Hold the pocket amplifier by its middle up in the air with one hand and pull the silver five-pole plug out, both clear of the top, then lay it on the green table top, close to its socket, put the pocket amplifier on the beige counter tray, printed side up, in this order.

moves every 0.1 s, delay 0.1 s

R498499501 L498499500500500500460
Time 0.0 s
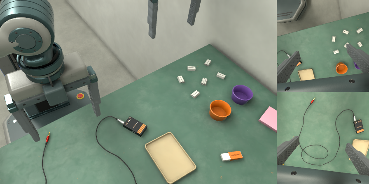C552 R466617321500600500588500547128e382559310 L531614403500600500588500547128e542565486

L497502497501499501460
L495507492502498501460
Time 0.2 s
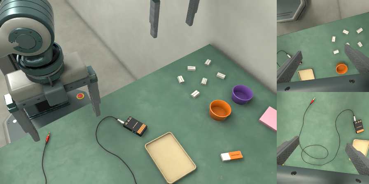C552 R466617321500600500588500547128e382559310 L530614403500600500588500547088e542565485

R499499500 L490516482504495503482
L484527470506492505500
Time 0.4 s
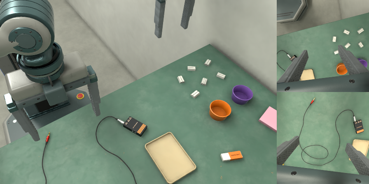C552 R466617321500600500588500547128e382559310 L530616401499600502587500549070e542564483

L479536460508489508500e505487445
L477541453509487509500e505490435
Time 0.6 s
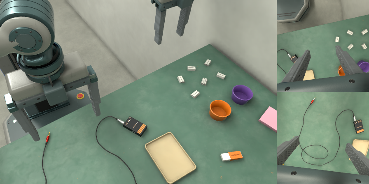C552 R466617321500600500588500547128e382560310 L527621396495600506585501553070e543561475

L476543450510486509500e505499429
L475545449510486509500e503506425
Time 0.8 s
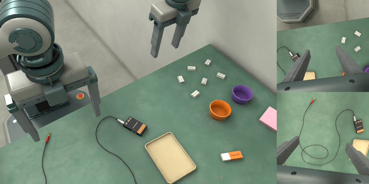C552 R466617321500600500588500547128e382559310 L524628388489599511580502560070e543560465

L474546449510486510500e501513425
L473546448510485510500e497515425
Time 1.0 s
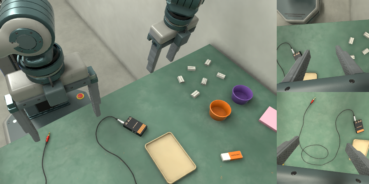C552 R466617321500600500588500547128e382559310 L520635380483597516575502566070e544561453

L473545447510485510500e493517425
L473545447510485509500e490522425
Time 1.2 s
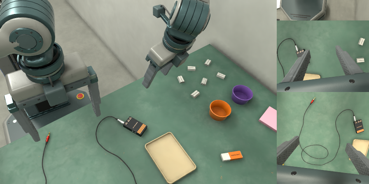C552 R466617321500600500588500547128e382559310 L516643371476595520570502572070e543563441

L474544448509486509500e487525428
L475542451509487509500e485529433
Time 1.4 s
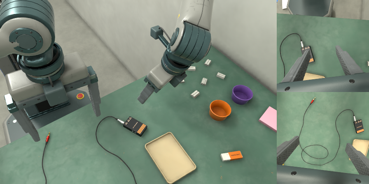C552 R466617321500600500588500547128e382559310 L512650363469592524564501577070e542567429

L479535459507489507500
L485524471505492505500
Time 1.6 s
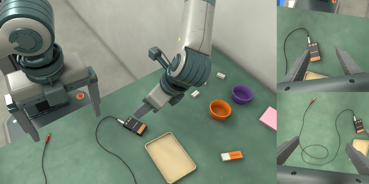C552 R466617321500600500588500547128e382559310 L509656355463589526559500581070e539571419

L491514483502495503500
L495505492
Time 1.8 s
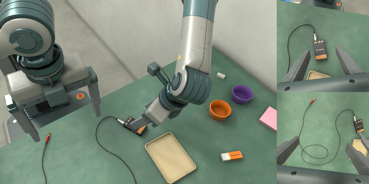C552 R466617321500600500588500547128e382559310 L507660352460588527556500583070e538573415

hold
hold
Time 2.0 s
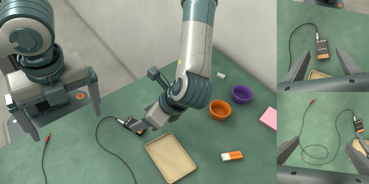C552 R466617321500600500588500547128e382559310 L507660351459587527555500583070e538574415

hold
hold
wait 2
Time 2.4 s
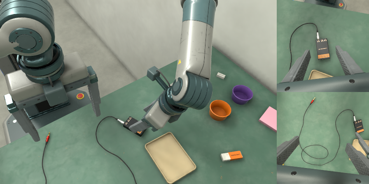C552 R466617321500600500588500547128e382559310 L507660351460588526555500583070e538574415

L498498501
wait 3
L495505502500499500488
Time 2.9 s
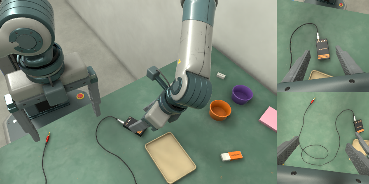C552 R466617321500600500588500547128e382559310 L507660351460588526555500583070e538574415

L492513505
L487523508
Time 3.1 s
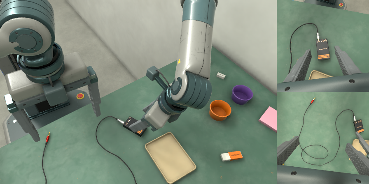C552 R466617321500600500588500547128e382559310 L506661351459588526555500584058e538575415

L485529510
L485527509e500512495
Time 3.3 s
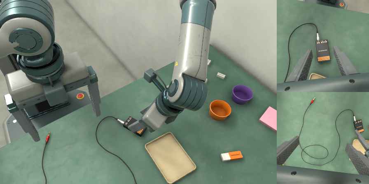C552 R466617321500600500588500547128e382559310 L504666353459588526554500584058e539577415

L487521507
R499499501 L491513504
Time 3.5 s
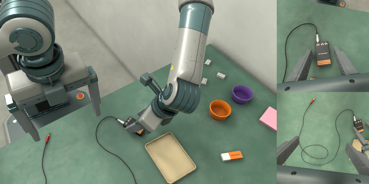C552 R466617321500600500588500547128e382559310 L502670354459587526554500584058e539578415

R500500502499499499500 L495506502500500500470
R505503506498498499500
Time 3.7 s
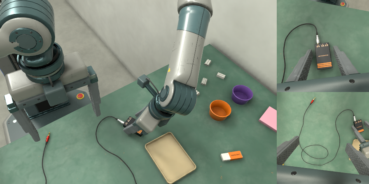C552 R466617321500600500588500547128e382559310 L501672354459587526554500584040e539579415

R510507511496497498500
R518511517495495496500 L499499501
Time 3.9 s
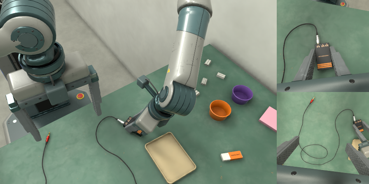C552 R468618322501600498588500548128e383559311 L501672354459587526554500584039e539579415

R524515522493493495500
R529517525491492494500
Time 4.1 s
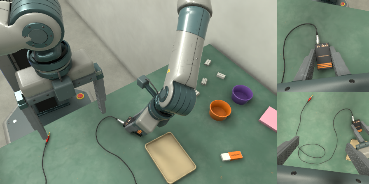C552 R471620325503600495586500551128e386560312 L501672354459587526554500584039e539579415

R531519527490491494460
R532519528490491494460 L499495501
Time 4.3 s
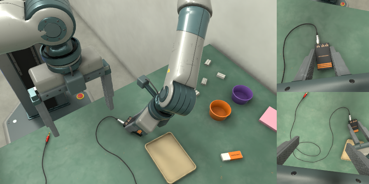C552 R476623329506599490584500555116e390561314 L501672354459587526554500584039e539579415

R532520529490491493460 L499489500
R532520529491491493460 L500476496501501500500
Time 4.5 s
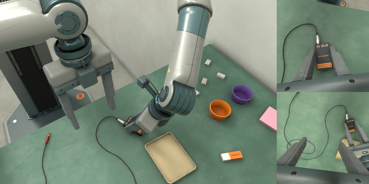C552 R481627334510598485581501559076e394561316 L501671354459587526554500584039e539578415

R532519529491491493460 L503463491502504501500
R532519529491491493486 L509451481504508504500
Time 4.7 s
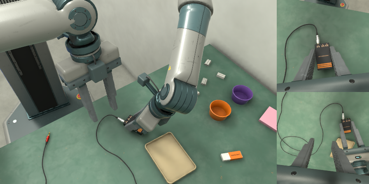C552 R487630338515597481578501563036e398562319 L501666353459587527555500583039e538577414

R530518527491491494500 L515445472506513506500e476492458
R526515523492492494500 L517448467507514507500e469496447
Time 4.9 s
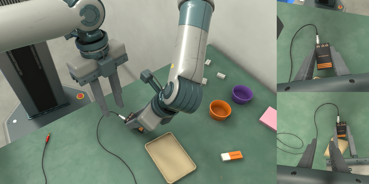C552 R492633343519595477575501567033e402563322 L504658350458585532560500580039e536575410

R521512518493494495500 L515456468507514507500e465500445
R513507513495496497500 L510469477505511505500
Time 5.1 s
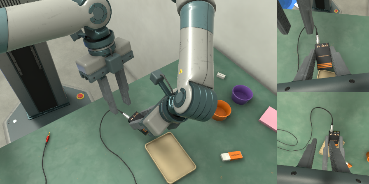C552 R496636346522594474572502569033e405564324 L507651344458582538566499575039e531574401

R507504509 L505481487503507503500
R502500505499499499500 L502491495
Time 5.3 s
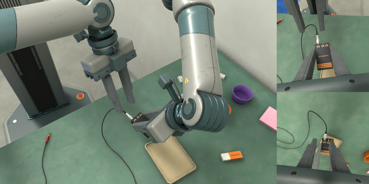C552 R497637348524593472571503570033e407564326 L508647341458580542570499572039e527574396

R500499502
hold
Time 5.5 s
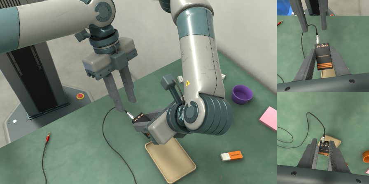C552 R498637348524593472571503571033e407565326 L509646341458580543570499571039e527574395

hold
hold
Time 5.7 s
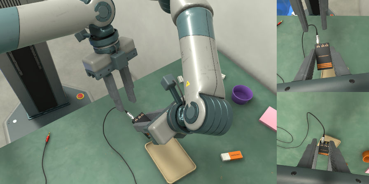C552 R498637348524593472571503571033e407565326 L509646341458580543571499571039e527574395

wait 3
R497498501
hold
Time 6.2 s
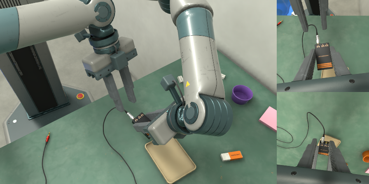C552 R498637348524593472571503571033e407565326 L509646341458580543571499571039e527574395

hold
hold
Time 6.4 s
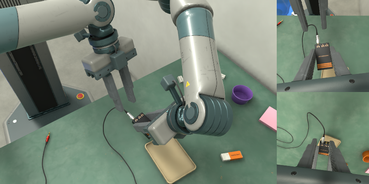C552 R497636348524593472571503571033e407564326 L509646341458580543571499571039e527574395

hold
R501505499500500500492
R503512497
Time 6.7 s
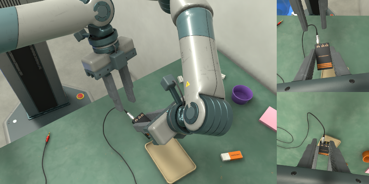C552 R498637348524593472571503571025e407565326 L509646341458580543571499571039e527574395

R505520494500499500500
R506524493
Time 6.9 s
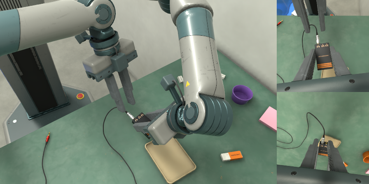C552 R498640347524593472571503571025e408566326 L509646341458580543571499571039e527574395

R505521493
R504516496
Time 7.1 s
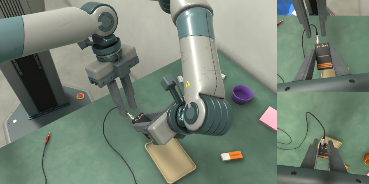C552 R500644346524593473570503571025e408569326 L509646341458580543571499571039e527574395

hold
hold
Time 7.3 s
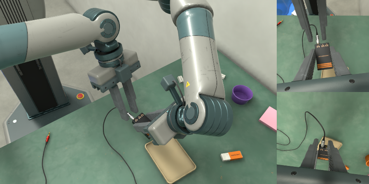C552 R500646345524593472570503571025e409570326 L509646341458580543571499571039e527574395

R499500500
R499500500501500499474
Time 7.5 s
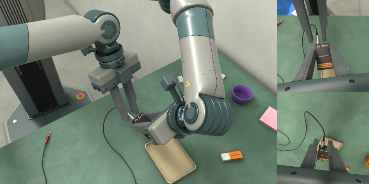C552 R500646345525593472570503571025e409571326 L509646341458580543571499571039e527574395

hold
hold
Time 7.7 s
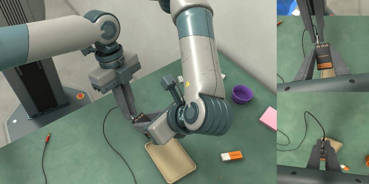C552 R501646345525593473570502571008e409571325 L509646341458580543571499571039e527574395

R498499501500500500500
hold
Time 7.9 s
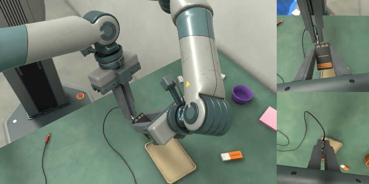C552 R500646345525593473570502571008e408571325 L509646340458580543571499571039e527574395

R497498502
R495498504
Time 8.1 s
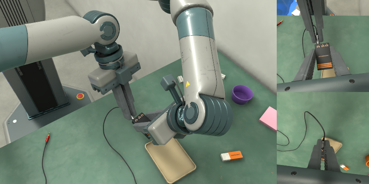C552 R500646345525593473570502571008e409571325 L508646341458580543571499571039e527574395

R491497508
R487497512
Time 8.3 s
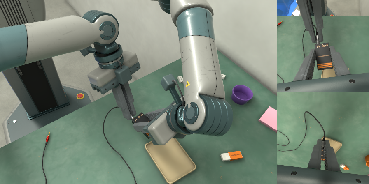C552 R500646346525593473570502571008e408571325 L508646341457579543571499571039e527575395

R484496516
R482496518
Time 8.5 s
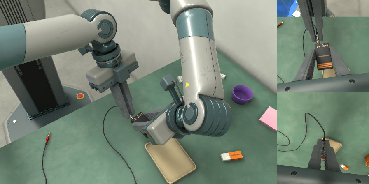C552 R498646348526593472570502571008e408570325 L508646341457579544571499571039e527575395

R486496514
R490497508
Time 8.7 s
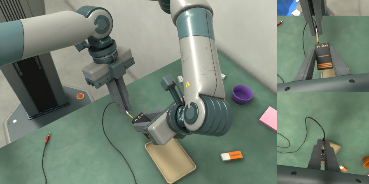C552 R496645350525593473570502571008e407569324 L509646341458580543571499571039e527574395

hold
R497498502
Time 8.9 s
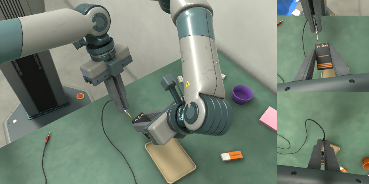C552 R495645351525593473570502571008e407569324 L509646341458580543571499571039e527574395

hold
hold
hold
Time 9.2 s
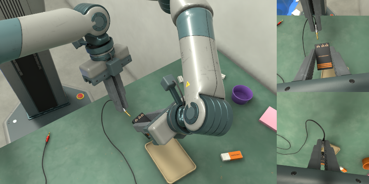C552 R494645351525593473570502571008e407568324 L509646341458580543571499571039e527574395

R500506501499498499500 L505503498499502499500
R503516502498495497500 L512509493498505499500
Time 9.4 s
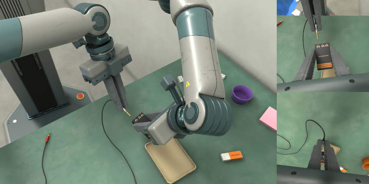C552 R495645351525593473570502571008e407569324 L509646340458580543571499571039e527575395

R507534503497491495500 L526519485495510497500
R511548504496487493500 L538528479493514495500
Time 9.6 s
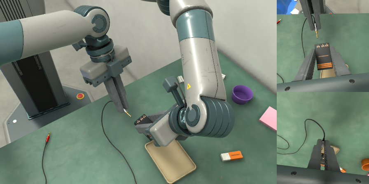C552 R496649352528592472567502574008e407571324 L512649339460581543574500568039e525577392

R513557505495485491500 L545532475492516494500
R513557506495486491500 L544532475492516494500
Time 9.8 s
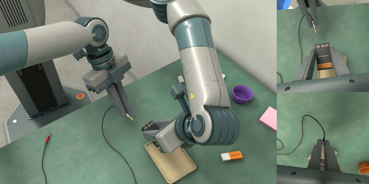C552 R498658352534590473561501579008e408577323 L519654335466584543579501561039e522581388

R509547506496489493500 L534524481494513495500
R505535505498493496500 L522515489496509496500
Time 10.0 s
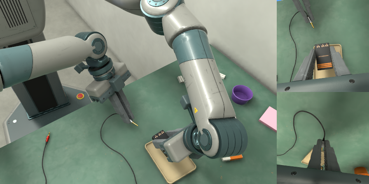C552 R500667353540588473556500583008e408583322 L526659331471586542583501555039e518585383

R501521503499496498500 L511507495
R499511502
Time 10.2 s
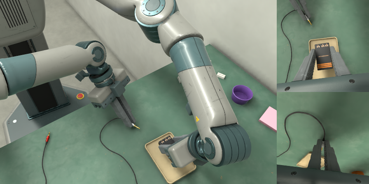C552 R501671353542587474553500585008e408586322 L529661330474587542585500552039e516587381

R499505501
R499501500
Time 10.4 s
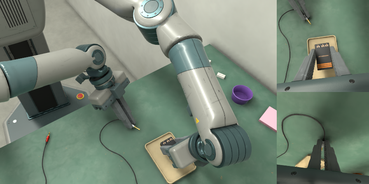C552 R500673354542587474553500585008e408587322 L529661329475587542586500551039e516587380

hold
hold
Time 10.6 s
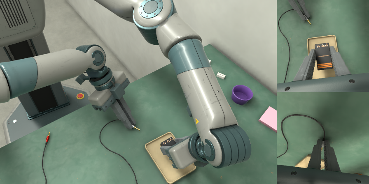C552 R501673354542587474553500585008e408587322 L529661329475587542586500551039e516587380

L498498502
hold
R499499500500500500520
hold
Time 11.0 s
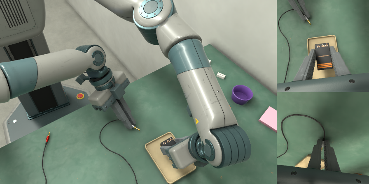C552 R501673353542587474553500585008e408587322 L529661329475587542586500551039e516587380

hold
hold
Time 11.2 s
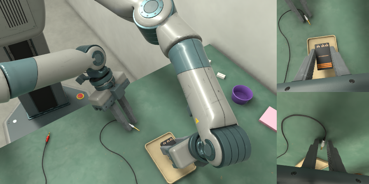C552 R501673353542587474553500585028e408587322 L529661329475587542586500551039e516587380

R498495502 L498499501
R497489503 L498500501
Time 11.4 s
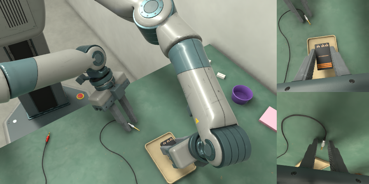C552 R501673353542587474553500585028e408587322 L529661329475587542586500552039e516587380

R494477505 L498502502
R491464507 L498505502
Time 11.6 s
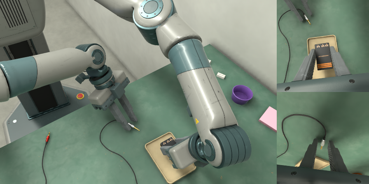C552 R500670354542587474553500585028e408585322 L529661329475587542586500551039e516588380

R489453509500500500532 L498509502
R488448509 L498514502
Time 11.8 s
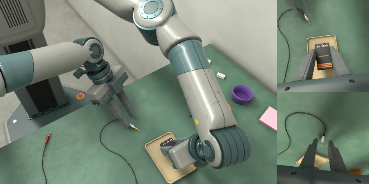C552 R499664355542587474553500585046e407580322 L529663329475587542586500552039e516588380

R489453509 L498517502499500499500
R491465507 L498520502
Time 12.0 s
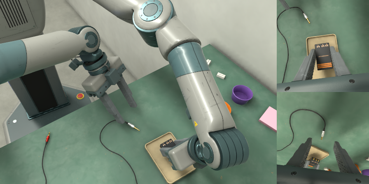C552 R497656357542587474553500585060e406575322 L529665329475587542586500552039e516590380

R494478505 L498518502
L498513501
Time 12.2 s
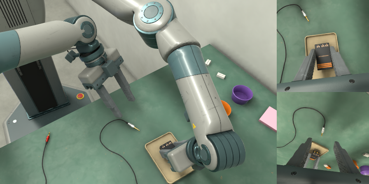C552 R496651358542587474553500585060e405572322 L529669330475588541586500552039e516592380

L498507501
L498503501
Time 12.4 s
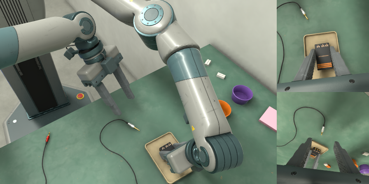C552 R496650358542587474553500585060e405571322 L529671329475588541586500552039e516593380

hold
hold
L499500501500500500513
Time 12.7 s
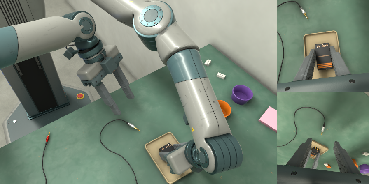C552 R496650358542587474553500585060e405571322 L529671329475588541586500552039e516593380

hold
hold
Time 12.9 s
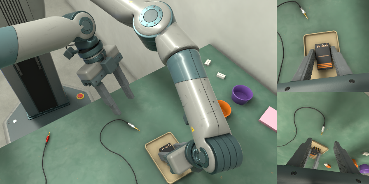C552 R496650358542587474553500585060e405571322 L529671329475588541586500552052e515593380

L498498502
L498493501
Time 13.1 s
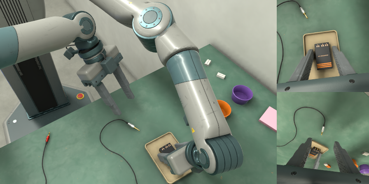C552 R496650358542587474553500585060e405571322 L529671329475588541586500552052e515593380

L500484500
L502469498
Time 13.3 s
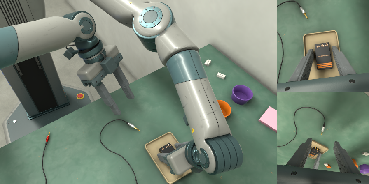C552 R496650358542587474553500585060e405571322 L529671329475588541586500552052e515593380

L504451497
L504441496500500500528
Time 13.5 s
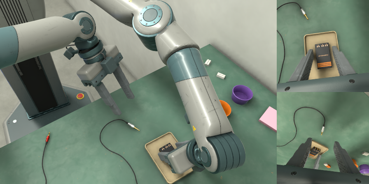C552 R496650358542587474553500585060e405571322 L530666329475588541586500552052e515590379

L504441496
L502454497
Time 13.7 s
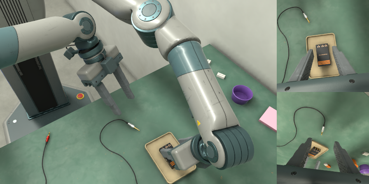C552 R496650358542587474553500585060e405571322 L531656328475588541586500552076e513586378

L500472499
L499486501
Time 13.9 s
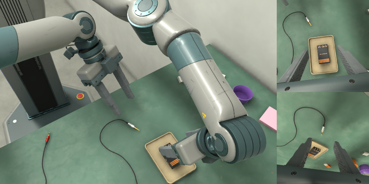C552 R496650358542587474553500585060e405571322 L532649327475588541586501552080e511584376

hold
hold
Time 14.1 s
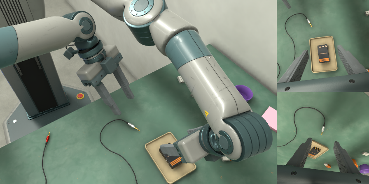C552 R496650358542587474553500585060e405571322 L532647326475588541586501552080e510584375

hold
hold
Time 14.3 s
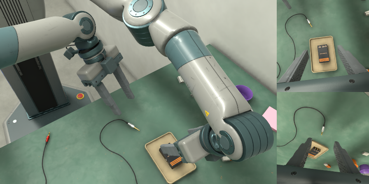C552 R496650358542587474553500585060e405571322 L532647327475588541586500552080e510584375

L497499503
hold
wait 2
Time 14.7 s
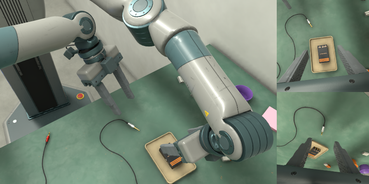C552 R496650358542587474553500585060e405571322 L532647327475588541586500551080e510584375

hold
hold
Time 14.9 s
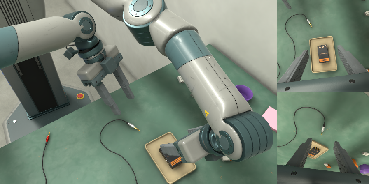C552 R496650358542587474553500585060e405571322 L532647327475588541586500552080e510584376

hold
hold
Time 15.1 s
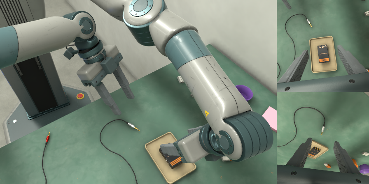C552 R496650358542587474553500585060e405571322 L532647327475588541586500552080e510584376

hold
hold
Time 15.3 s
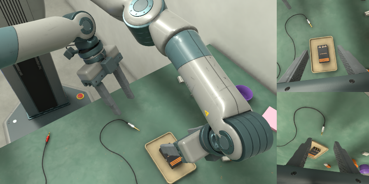C552 R496650358542587474553500585060e405571322 L532647327475588541586500552080e510584376

hold
hold
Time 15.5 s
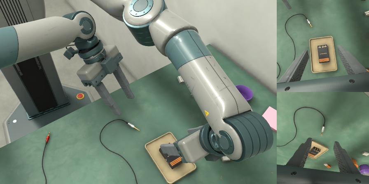C552 R496650358542587474553500585060e405571322 L532647327475588541586500552080e510584376

done
